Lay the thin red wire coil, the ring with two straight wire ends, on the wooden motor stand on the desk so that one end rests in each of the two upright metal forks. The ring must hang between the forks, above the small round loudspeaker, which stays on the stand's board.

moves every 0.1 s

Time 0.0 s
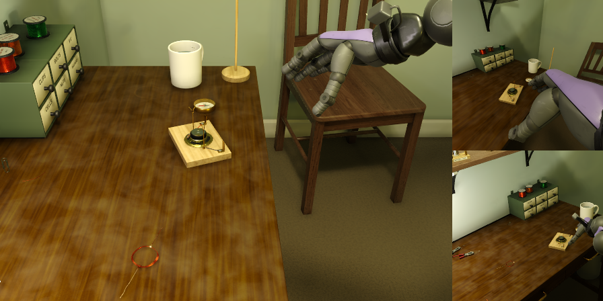C535 R530585415440579487469491595093t515490622i521603619m504605623r487605619l472601598e641565406

hold
Rm500499500
Ri498500500m500485501r500493502l500498501
Ri496500500m500461494r500464501l501481507
Ri495500500m501442477r501442485l504457503
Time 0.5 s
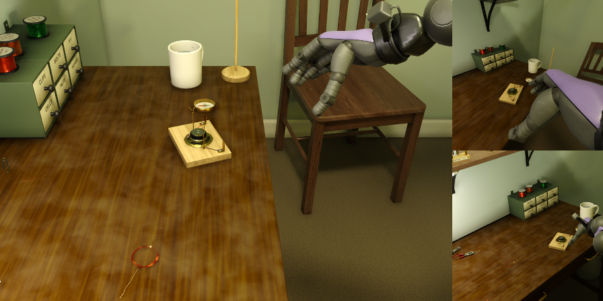C535 R530585415440579487469491595087t515490622i519603619m504579622r487585623l472591603e641565406

Rm502448465r503438464l509439482
Rm502469470r504460461l509450468
Ri499500500m501488483r503482471l507473470
Rm501496493l503492483
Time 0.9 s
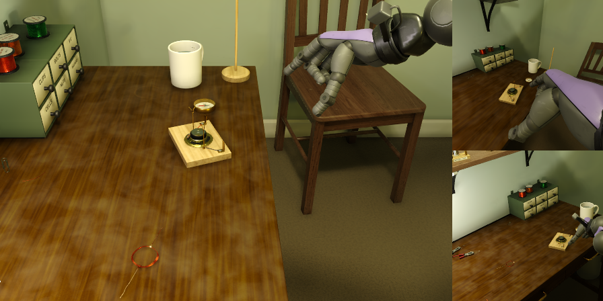C535 R530585415440579487469491595065t515490622i516603619m506537589r491532582l481534575e641565406

Rr500499495
R500502500r500499498l501499497
R500508500r500500498e500508500
R500516500e500517500
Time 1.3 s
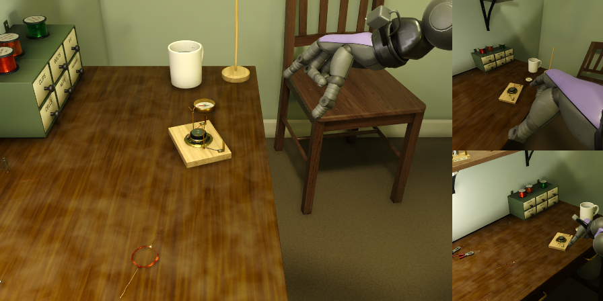C535 R530587415440579487469491595065t515490622i516603619m506536587r491531579l481532571e641566406

R500523500e500522500
R500527500e502522501
R500526500e502522501
R500522500e501522500
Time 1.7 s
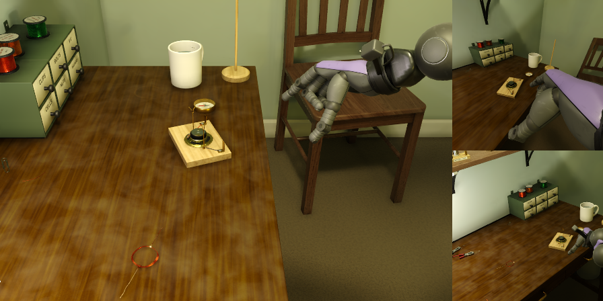C535 R530598415440579487469491595065t515490622i516603619m506536587r491531578l481532571e642575407

R500520500e500521500
R500520500e500521500
R500521500e500521500
R500521500e500521500
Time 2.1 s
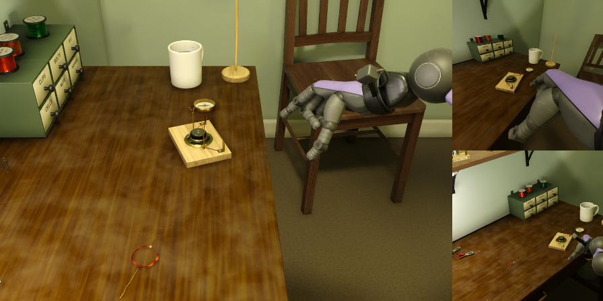C535 R530607415440579487469491595065t515490622i516603619m506536587r491531578l481532571e642584407

R500519500e499521500
R500513500e497520499
R500506500e497512499
hold
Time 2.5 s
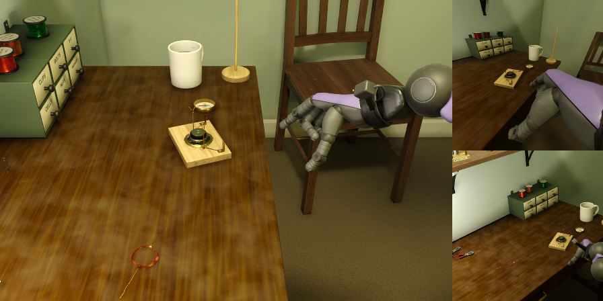C535 R530611415440579487469491595065t515490622i516603619m506536587r491531578l481532571e641592406

hold
hold
hold
R490501491503497500500t500504500i500496501
R478502482507493499500t500512500i499489503
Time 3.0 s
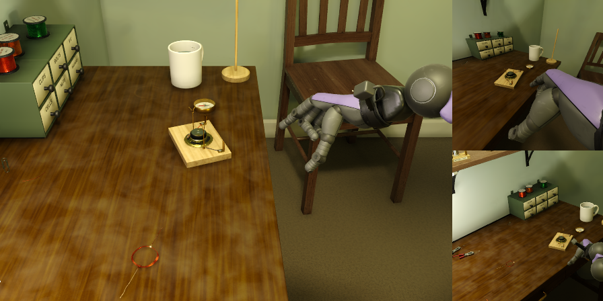C535 R529612414440579488467490594064t515491622i516602619m506536587r491531578l481532571e640591406

R466503472510490499500t500512500
R460505468511488499500t500510499
R457505465512487499500t500510493i500493498
R457505465512487499500t500511487i500489488
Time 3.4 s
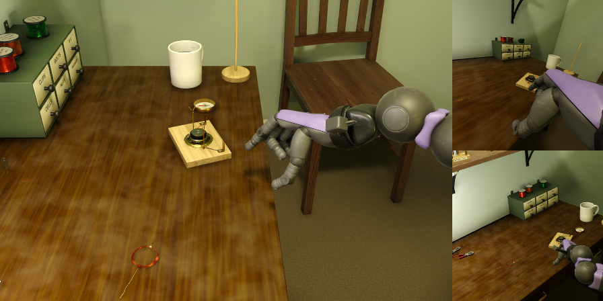C535 R513613402443582491452476585044t515505621i515591622m506536587r491531578l481532571e629590400

R457505465511487499500t500509487i501487484
R457505466509487497500t501509496i501491493r500500499
R460505468506485494500t500514498i502485496m500499497r500499496l501500497
R463504472503484491500t500502499i500499499m499500500r500500499l501500500
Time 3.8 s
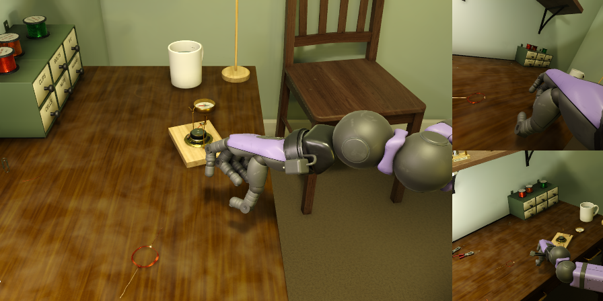C535 R495616387449586492436468570024t516518611i516577611m506536586r491531578l481532570e615585393

R468505477501485488500t501510495i502490495m500499498r500499498l501500498
R470503479500486487500t502518492i503483491m500498496r500499496l501499497
R473504481500486486500t500496498i500505497m500501501r500500501l500500501
R475505482501486486500t500493499i499509499l500501502
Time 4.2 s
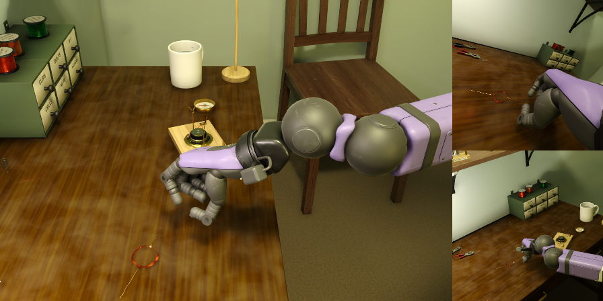C535 R483618377468593484418481554003t517531605i518563604m506534583r491530575l482531567e601578391

R476505483502487486500t500486501i498515501m500501503
R477504483502487486500t500494500m500501502l501501502
R480504486503488488500m500500501
R484505489504490491500i500501500
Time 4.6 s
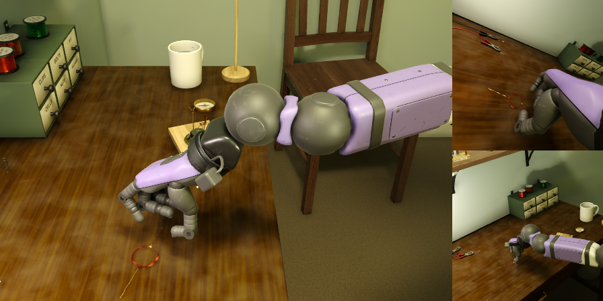C535 R473620371490598484407496537024t516518606i516578605m506536587r491531578l482532570e586567389

R490505492505493495500t500499500
R494503494504495498500
R498501496502497499500
hold
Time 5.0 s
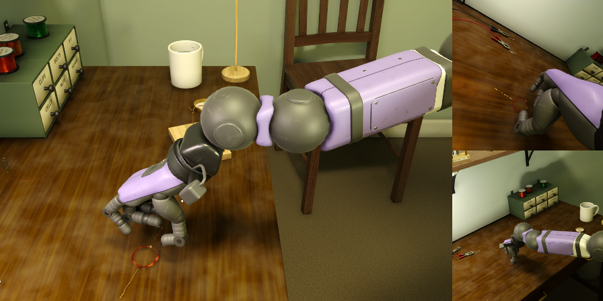C535 R471622368496599489404500529025t516518606i516578605m506536587r491531578l482532571e580560387

hold
hold
R499508502
R497515503500501500500
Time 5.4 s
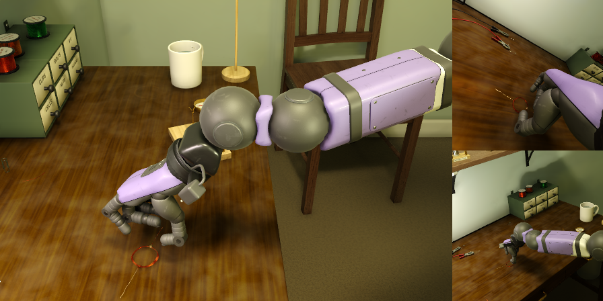C535 R471623368496599489404500529025t516517606i516578605m506536587r491531578l482532571e579560387

R497518504
R498517502
R499514502
R500511501
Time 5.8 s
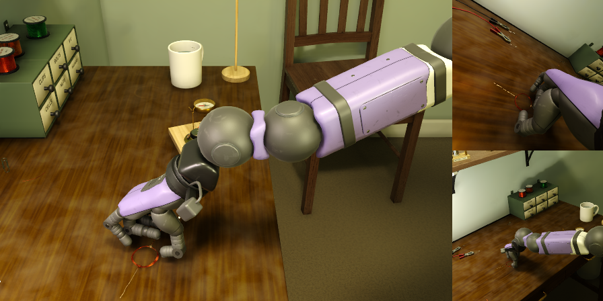C535 R470630370496599489404500530025t516517606i516578605m506536587r491531578l482532571e576557387

R501509500
R502507500
R500504500
R501505501
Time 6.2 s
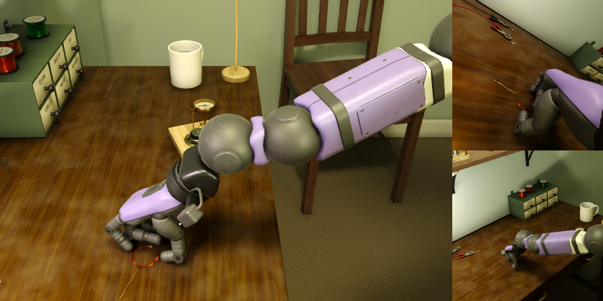C535 R470632369496599489405500530025t516518606i516578605m506536587r491531578l482532571e576556387

R502506501
hold
hold
Rt501504498i500495500
hold
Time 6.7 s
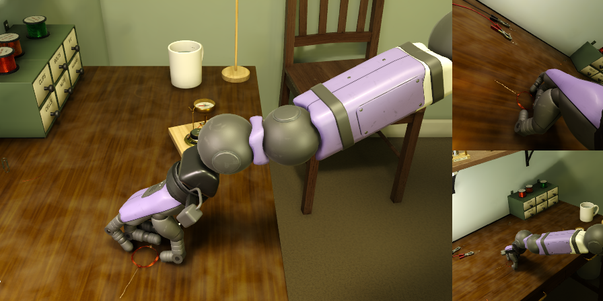C535 R470632369497599488404500530022t517520605i516576605m506536587r491531578l482532571e576556387

Rt501504498
Rt500505499i500495500
Rt500505499
R503504500
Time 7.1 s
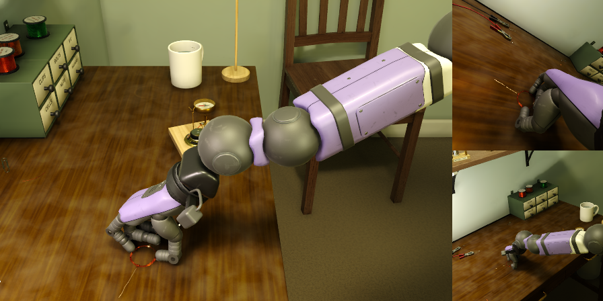C535 R469632370496599489405499530015t517524604i517573605m506536587r491531578l482532571e576556387

Rt500499500i500500501
Rt500504499i501495499m500500498r500500498l501500499
Rt501510497i502489496m500498496r500499496l501499496
Rt501514496i502485494m500498496
Ri502486494m500498496r500499496l502499496
Rt502514495i503485494m500498496r500499496l502500496
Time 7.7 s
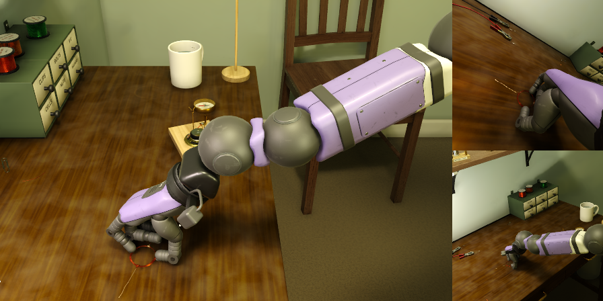C535 R469632370496599489405499530013t517525604i517572604m506534583r492530575l483531566e576556387

R502502500m500498496r500499496l502500496
R501500500m501499496r500499496l501499496
R500496500t501514495m501499496r500499496l500499496
R500491500m501499496r500499496l500499496
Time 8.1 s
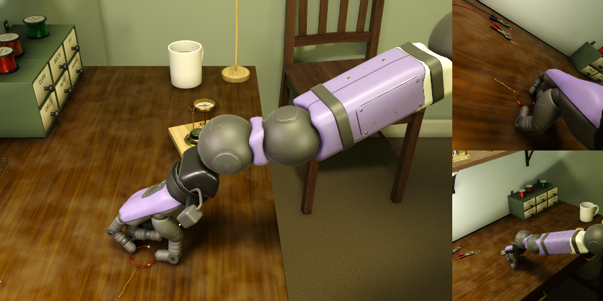C535 R470632370496599489405500530012t518525604i518572605m507532578r492529571l484531561e576556387

R500487500501500502500t500510496i501489496m500499496r500499496
R501483499502501506500t499506498i500493498m500499496r500499496l500500498
R502480499503501510500r500500496l500501498
R502477499504502513500t500507497m500500497r500500496
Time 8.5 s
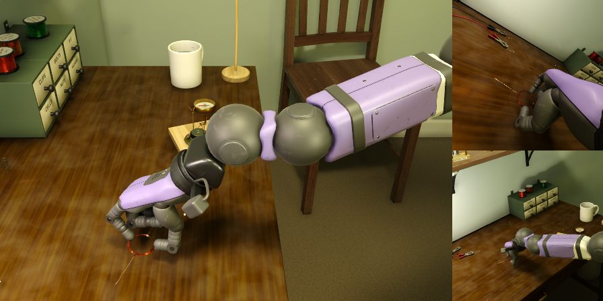C535 R470625369488599491405491530012t517525605i517572605m507531573r492528567l483530558e581562386

R502480500504502513500t500508496i501491496
R502487499503501510500t501510496i502489495m500501498r500500497
R501494500502501506500t500511496i502487495m500501498r500501498
Rt500510496i502489495
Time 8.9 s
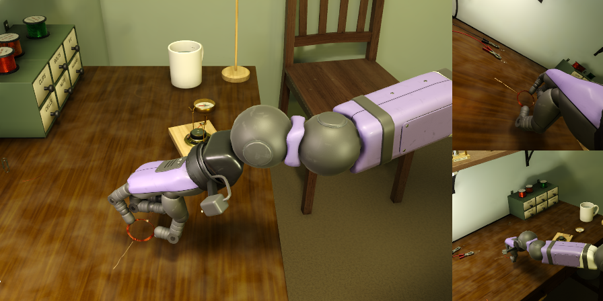C535 R470619370474597496408477532012t517525604i517572605m507532571r492528564l483531556e588568385

R499499499500500501500t500506498i501493497
R500500501
hold
hold
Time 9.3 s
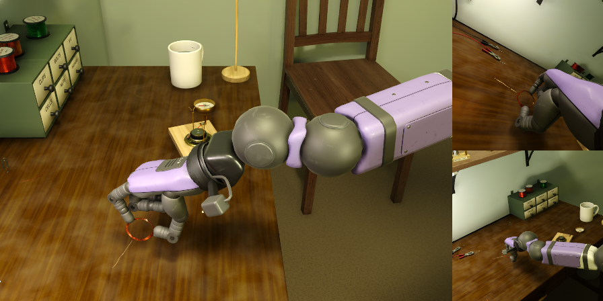C535 R470618370473596496408476532012t517525604i517572605m507532570r492529564l483531556e588568385

R502492508500496502500
R504484519500492504500
R507480533500489505500i502492497
R508479540500488505500t500508497i502490496
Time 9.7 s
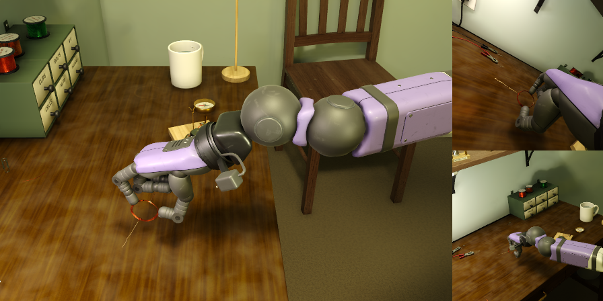C535 R471613377469595494407471523012t517525604i517572605m507532570r492529564l483531556e594574393

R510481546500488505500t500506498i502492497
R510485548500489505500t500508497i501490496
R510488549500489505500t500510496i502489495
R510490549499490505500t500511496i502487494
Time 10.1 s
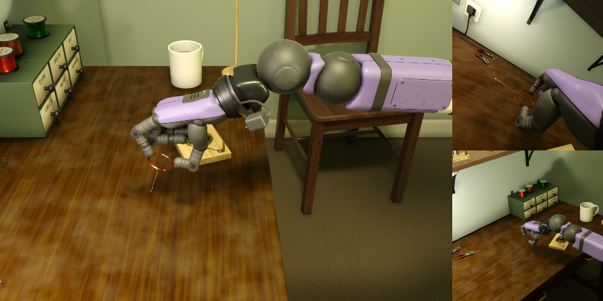C535 R475606396464593489407465507012t517525604i517572605m507532570r492529564l483531556e602581407

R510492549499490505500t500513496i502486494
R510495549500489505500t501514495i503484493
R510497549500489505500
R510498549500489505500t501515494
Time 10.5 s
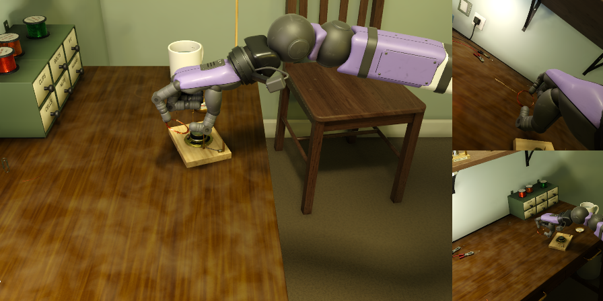C535 R480603417459590484410458493005t517529603i519566603m507532570r492529564l483531556e605581420

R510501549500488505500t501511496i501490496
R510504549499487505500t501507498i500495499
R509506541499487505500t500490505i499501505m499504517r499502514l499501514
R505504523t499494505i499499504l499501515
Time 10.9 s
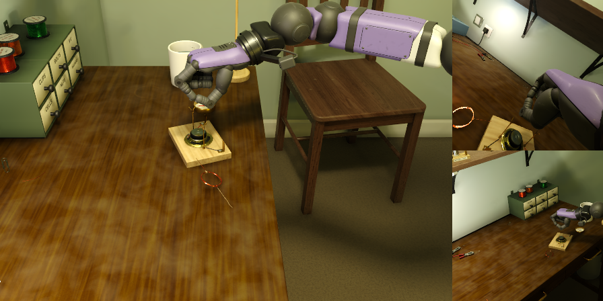C535 R484604437456587476416451478000t519540600i520555600m507533573r492529567l483531558e602576434

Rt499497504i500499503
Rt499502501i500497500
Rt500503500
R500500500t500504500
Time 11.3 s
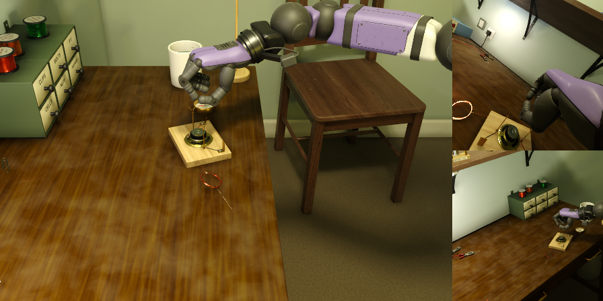C535 R484605439456586475416450476000t517537604i520554603m506536586r491531579l482532571e601575436

R501500498500500499500t500497500i499509502
R505499494502498496500t500488501i498517503
R509497487504497492500t498480503i497524502
R512496480506496488500
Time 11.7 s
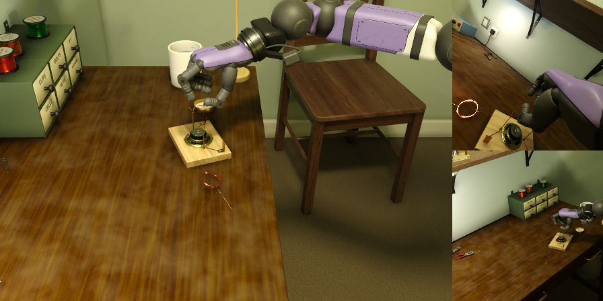C535 R486604436461589477414456473010t517528605i518569605m506536587r491531579l482532571e601576436

R515497475507495486500t498490501
R515498475508494485500
R516502476508494485500t500498500
R514507478508494484500
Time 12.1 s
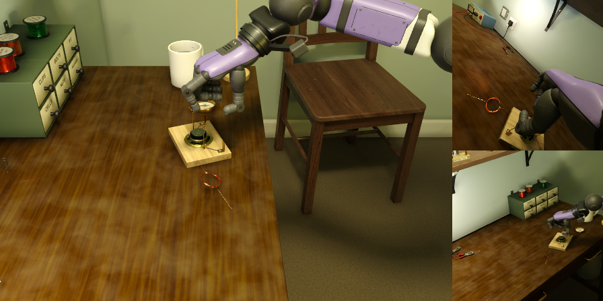C535 R494604426482597485410478463025t515518606i516579605m506536587r491531579l482532571e597574433

R514513479508494484500
R511520481508494485500
R510528484507495486500
R508535488504497491500
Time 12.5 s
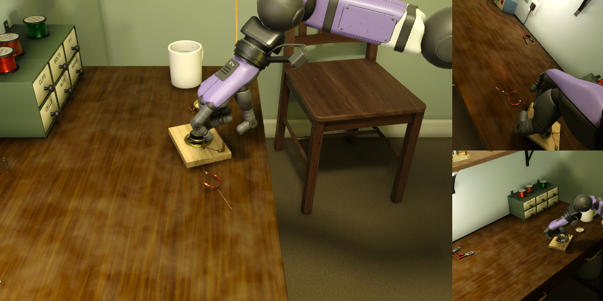C535 R499613418505600495411502455025t516517607i516579605m506536587r491531579l482532571e591570430

R506537492
R506535496
R502528498
R500521500
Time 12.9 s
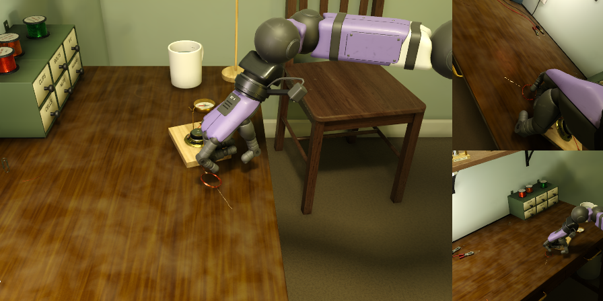C535 R501627416508600497412506454025t516517607i516579605m506536587r491531579l482532571e595574427

R500517500
R499511500
R500507499
R502503497
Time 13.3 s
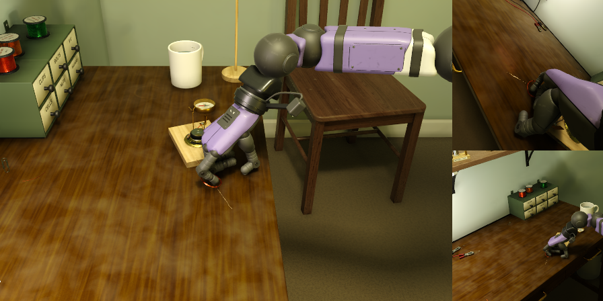C535 R501632416508600496411505454025t516517607i516579605m506536587r491531579l482532571e596575426

R504501493
R507501489
R508501486
R508501487
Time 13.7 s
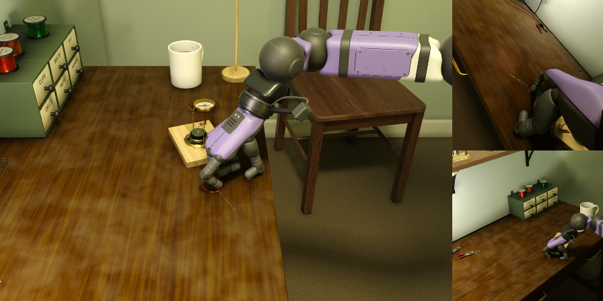C535 R503632412507600496411505454025t516517607i516579605m506536587r491531579l482532571e598577424

R506500489
R503498496
R499495500i499500501
R495488502499500500500
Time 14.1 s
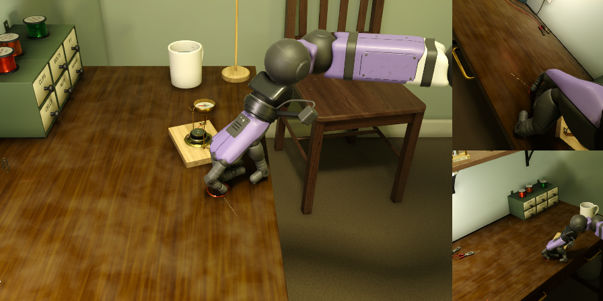C535 R505631410508600497411505454025t516517607i516579605m506536587r491531579l482532571e600578422

R492483500498500501500
R484480499496500502500i500500499
R479482497495500502500
R480486498496500501500
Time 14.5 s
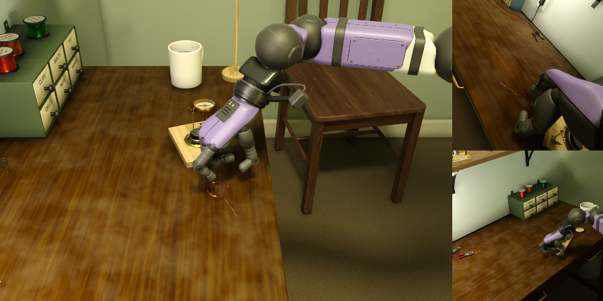C535 R499624409505600492411501454025t516517607i516579605m506536587r491531579l482532571e594574425

R487493499
R493498500499500500500i500500501
hold
hold
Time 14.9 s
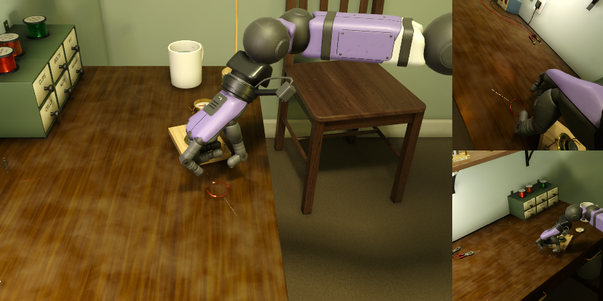C535 R495622409505599490411500454025t516517607i516579605m506536587r491531579l482532571e590571426

R501508500500502500500
R502515500500503500500
R503519500499503500500
R501517500499503501500
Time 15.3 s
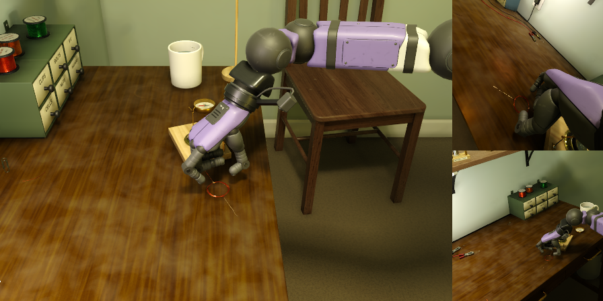C535 R496627409505599489410500456025t516517607i516579606m506536587r491531579l482532571e592573425

R500514501
R501512499
R500508500
R501506500
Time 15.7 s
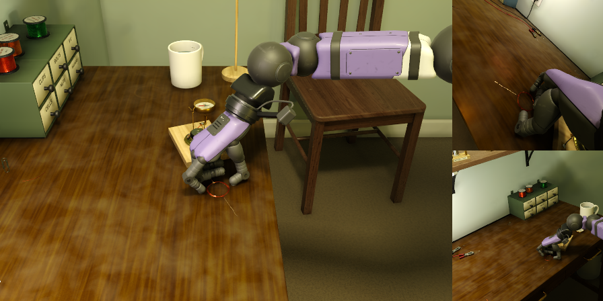C535 R496632409504599488409499458025t516517606i516579606m506536587r491531579l482532571e594574424

R502505500
R502506500
R502507499
R502506499500500500500
hold
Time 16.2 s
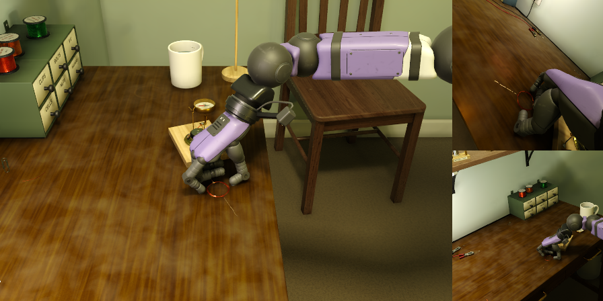C535 R495632409504599489409499458025t517518606i516579606m506536587r491531579l482532571e594575424

hold
Rt499504499i500496500
Rt500504498
Rt500505498
Rt500504499i501495500
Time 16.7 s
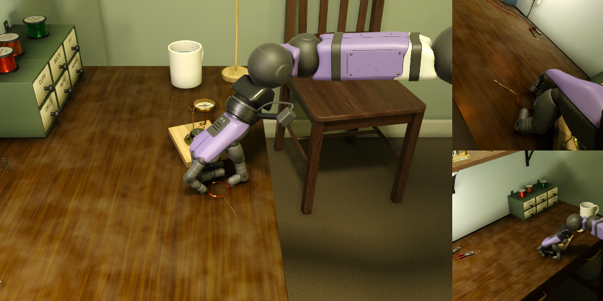C535 R495632409504599489409499458020t517521605i516576605m506536587r491531579l482532571e594575423

Rt500505499i500495500
Ri501495500
Rt501504500i501495500
Rt500502499i500497499r500500499l501500500
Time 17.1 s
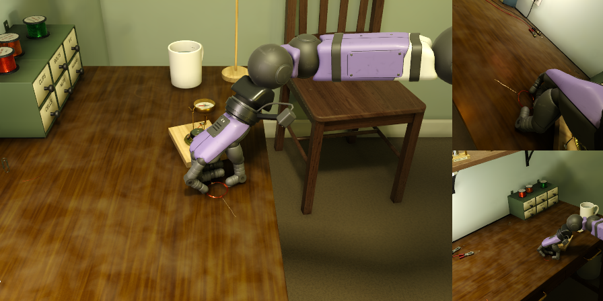C535 R495632409504599489409498458015t517524604i517572605m506536587r491531579l482532571e594575423

Rt500503499i500496498m500499497r500499497l501500498
Rt500505499i500495499m500498496r500499496l501500497
Ri501494499m500498496r500499496l501499497
R502501500t501506499i501493499m500498496r500499496l501499497
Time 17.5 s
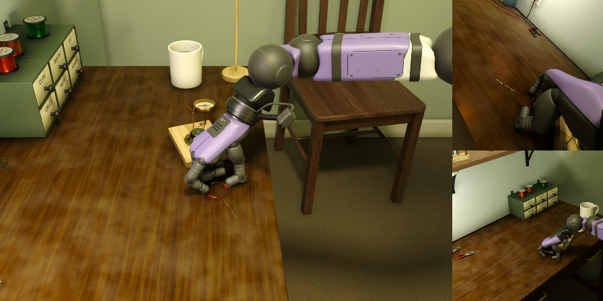C535 R495632409504599489409498458014t517524604i517572605m506535583r491530576l482532568e594575423

R501497500t501507498i501492498m500499496r500499496l501500497
R501493500
R500488501t501509497i502490496m500499496r500499496l501500497
R500485501498501503500m500499496r500499496l501500496
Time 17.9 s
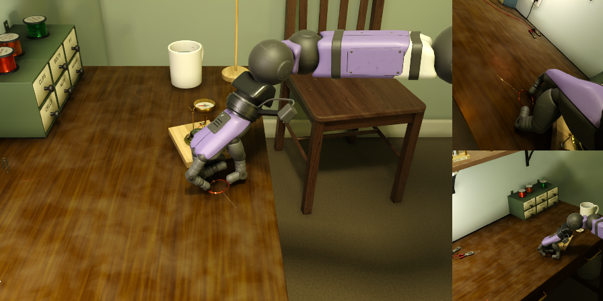C535 R496630409504599489409499458013t517525604i517571605m506534579r492529572l483531564e594575424

R500481501496501507500t500507498i501493497m501499496r500499496
R502479501495501511500m501499496r500499496l501500496
R502477501494502513500m500499496r500499496l501500497
R503483500494502511500i501492497m500500496r500500496l501500497
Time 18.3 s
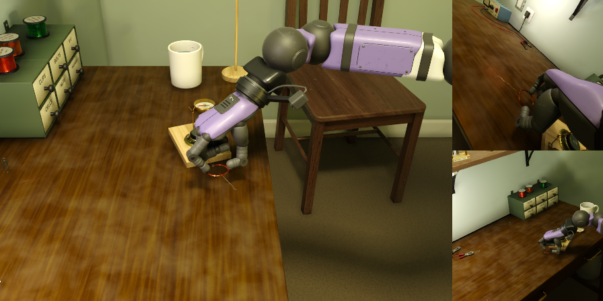C535 R496621409490598482410483460012t517525604i517571605m507532574r492528568l483531559e600578424

R501490500496501508500t501509497i502490496
R500496501t500508498i501491497m500500497r500500497
R500499500499500502500t500507498i501492497m500500498r500500497
hold
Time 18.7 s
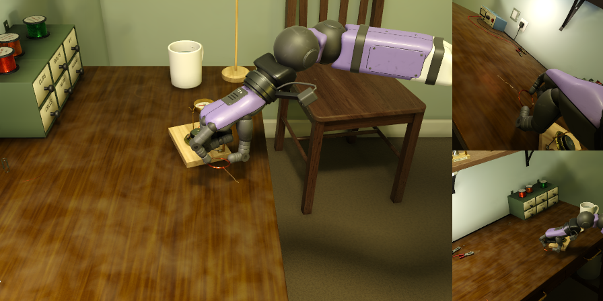C535 R496618409482596479411475462012t517525604i517571605m507532570r492528565l483531557e604580424

Rr500501498
R499498501
R499490504500500501500
R497480509501501504500
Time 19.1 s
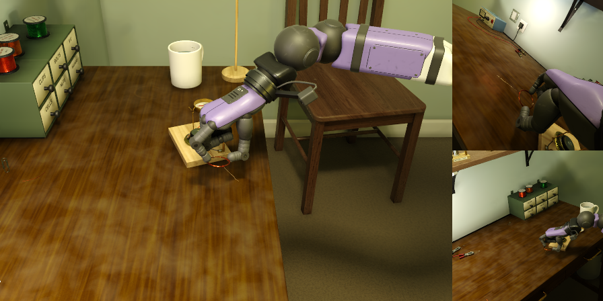C535 R496617409481596479411474462012t517525604i517571605m507532570r492529564l483531557e604580424

R495476517502502509500
R494479525502503513500
R493484532501504515500
R491489537501504516500
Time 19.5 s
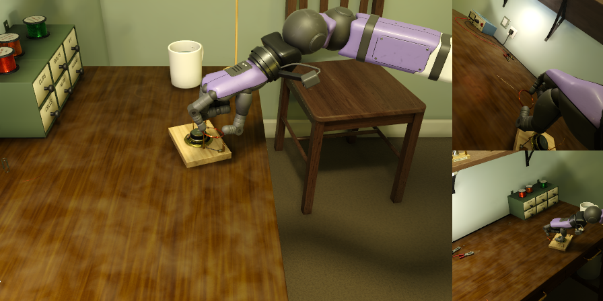C535 R493607419465592482415461465012t517525604i517571605m507532570r492529564l483531557e607581426

R489495540502503514500
R488499542502503511500t501508497i502491496
R487501539501502507500t500507498i501492497
R490504533
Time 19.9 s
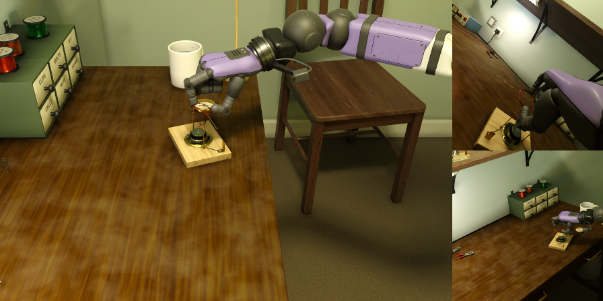C535 R488606436450585486421448467012t517525604i517571605m507532570r492529564l483531557e607580432

R492503524t500506498
R495502516
R498501507
hold
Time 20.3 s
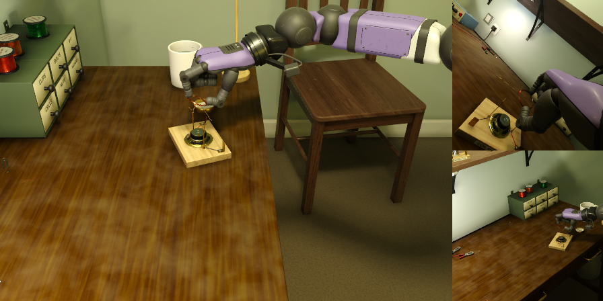C535 R485607444449585486421448467012t517525604i517571605m507532570r492529564l483531557e603576436

hold
hold
hold
R500507500
R500513500
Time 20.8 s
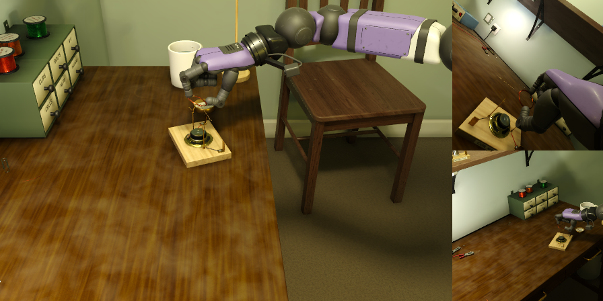C535 R485608444449585486421448467012t517525604i517571605m507532570r492529564l483531557e603577436

R500516500
R500515500500500501500
R500514500
R501513500
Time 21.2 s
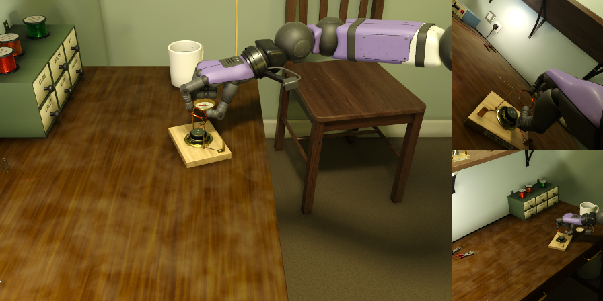C535 R485614444449585486422447467012t517525604i517571605m507532570r492529564l483531557e603577436

R500510500
R500508500
R500505500
R500503500
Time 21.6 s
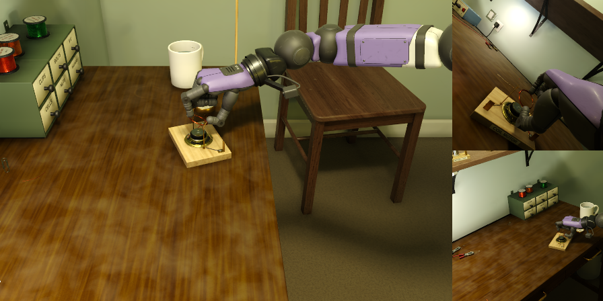C535 R485618444449585486422447467012t517525604i517571605m507532570r492529564l483531557e603576436

hold
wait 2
Rt500503499i501496498
Rt500499500i500499500r500500499
Rt500498500i500502500r500500499
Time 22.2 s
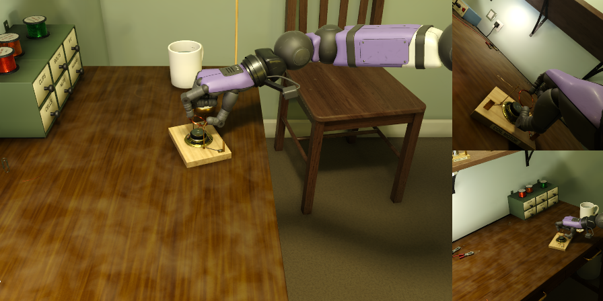C535 R485618444449585486422447467012t517525604i517571605m507532570r492529564l483531557e603576436

Rt500497501i500503500r499500500
Rt499496501i499505500r499500500
Rt498490505i498510505m500501507r500500503l500500505
Rt498487511i498511511m500502509r500499505
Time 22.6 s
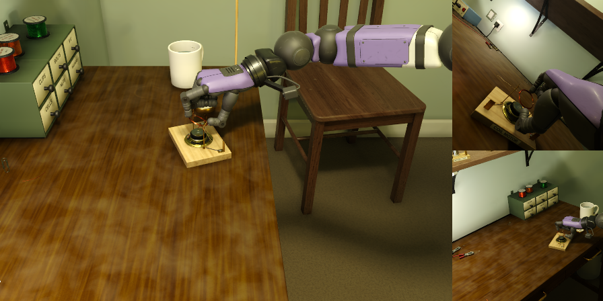C535 R485618444449585486422447467020t516520606i516577606m507532571r492528566l483531558e603576436

Rm500502509r500502508l499501509
Ri500506506m499503509r499502507l500500505
Rt500497503m499502507r499501504l500500503
R501498500i500502501m499502506r499501503l500500505
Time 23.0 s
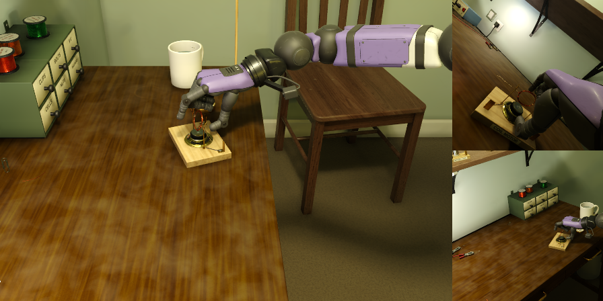C535 R485618444449585486422447467037t515509616i515587616m506535583r492530574l482531565e603576436

R503495501m500501504r500501503
R506490502
R509483503r500501502l500501502
R512472504l500501502
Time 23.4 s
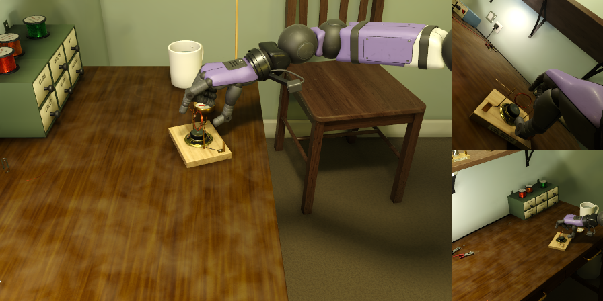C535 R487614445449585486422447467039t515508617i515587617m506536587r491531578l482531569e605578436

R515461505
R514457504
R511460503l500501501
R507468502
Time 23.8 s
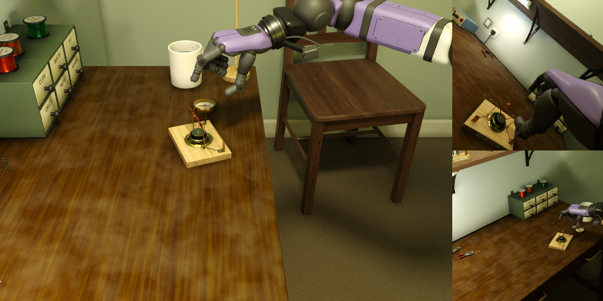C535 R493597446449585486422447467039t515508617i515587617m506536587r491532579l482532570e608579437

R505478502
R503488501
hold
R500499500
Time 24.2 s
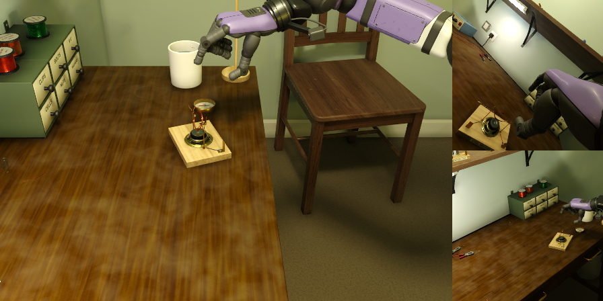C535 R495591447449585486422447467039t515508617i515587617m506536587r491532579l482532570e608578438

hold
hold
hold
hold
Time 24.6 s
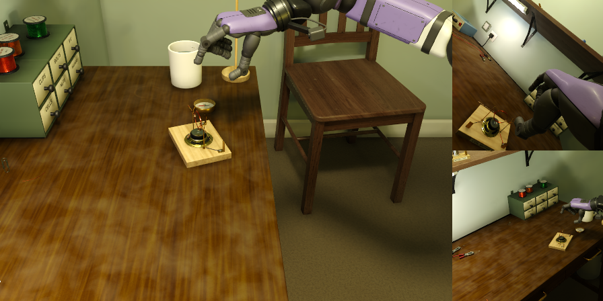C535 R495591447449585486422447467039t515508617i515587617m506536587r491532579l482532570e608578438

hold
hold
hold
hold
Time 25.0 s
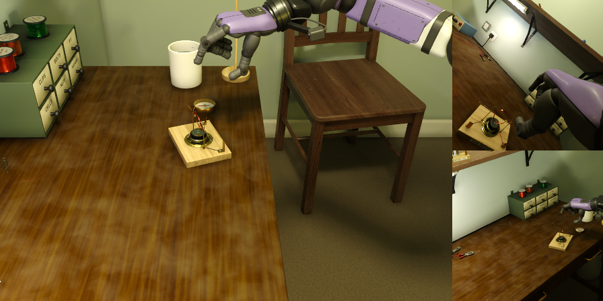C535 R495591447449585486422447467039t515508617i515587617m506536587r491532579l482532570e608578438

hold
hold
hold
hold
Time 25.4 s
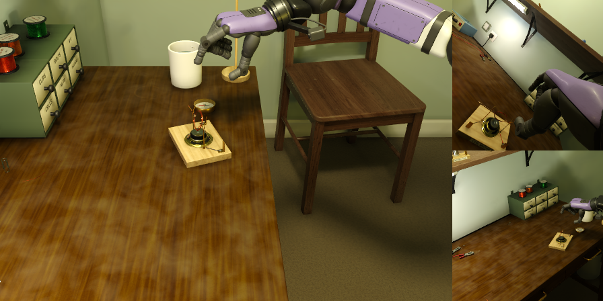C535 R495591447449585486422447467039t515508617i515587617m506536587r491532579l482532570e608578438

hold
hold
hold
hold
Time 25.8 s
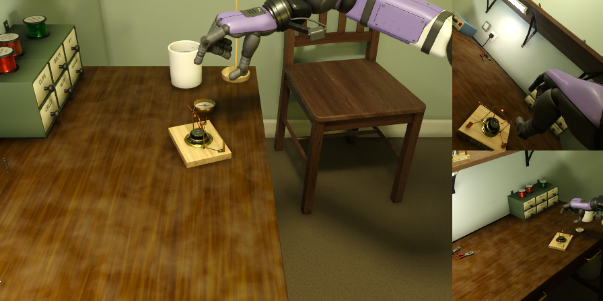C535 R495591447449585486422447467039t515508617i515587617m506536587r491532579l482532570e608578438

hold
hold
hold
hold
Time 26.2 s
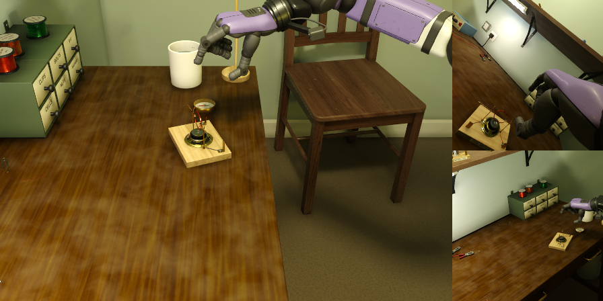C535 R495591447449585486422447467039t515508617i515587617m506536587r491532579l482532570e608578438

hold
hold
hold
hold
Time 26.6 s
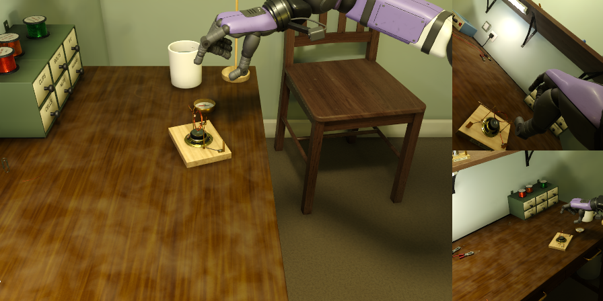C535 R495591447449585486422447467039t515508617i515587617m506536587r491532579l482532570e608578438

hold
hold
hold
hold
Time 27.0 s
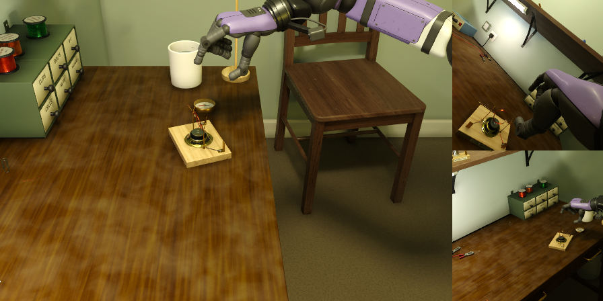C535 R495591447449585486422447467039t515508617i515587617m506536587r491532579l482532570e608578438

hold
hold
hold
hold
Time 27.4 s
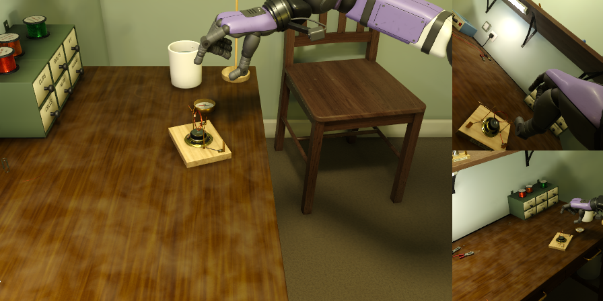C535 R495591447449585486422447467039t515508617i515587617m506536587r491532579l482532570e608578438

hold
hold
hold
hold
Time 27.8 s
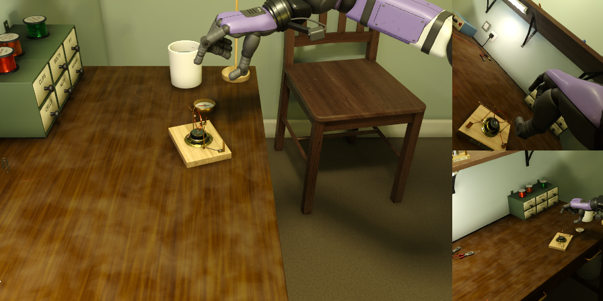C535 R495591447449585486422447467039t515508617i515587617m506536587r491532579l482532570e608578438

hold
hold
hold
hold
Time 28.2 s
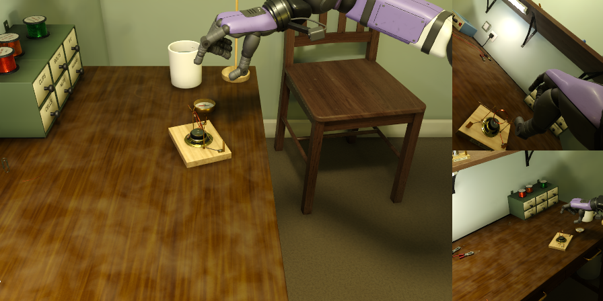C535 R495591447449585486422447467039t515508617i515587617m506536587r491532579l482532570e608578438

hold
hold
hold
hold
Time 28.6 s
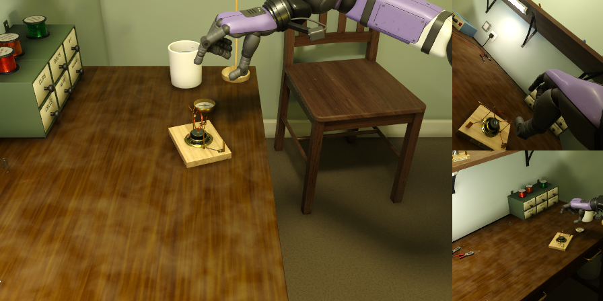C535 R495591447449585486422447467039t515508617i515587617m506536587r491532579l482532570e608578438

hold
hold
hold
hold
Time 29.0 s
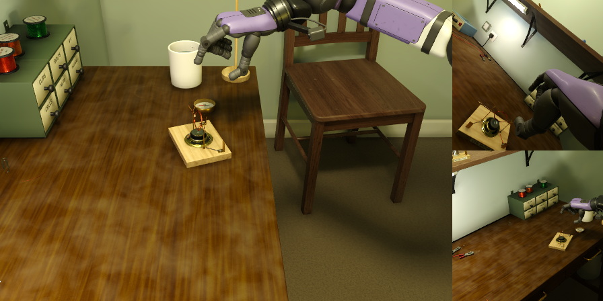C535 R495591447449585486422447467039t515508617i515587617m506536587r491532579l482532570e608578438

done
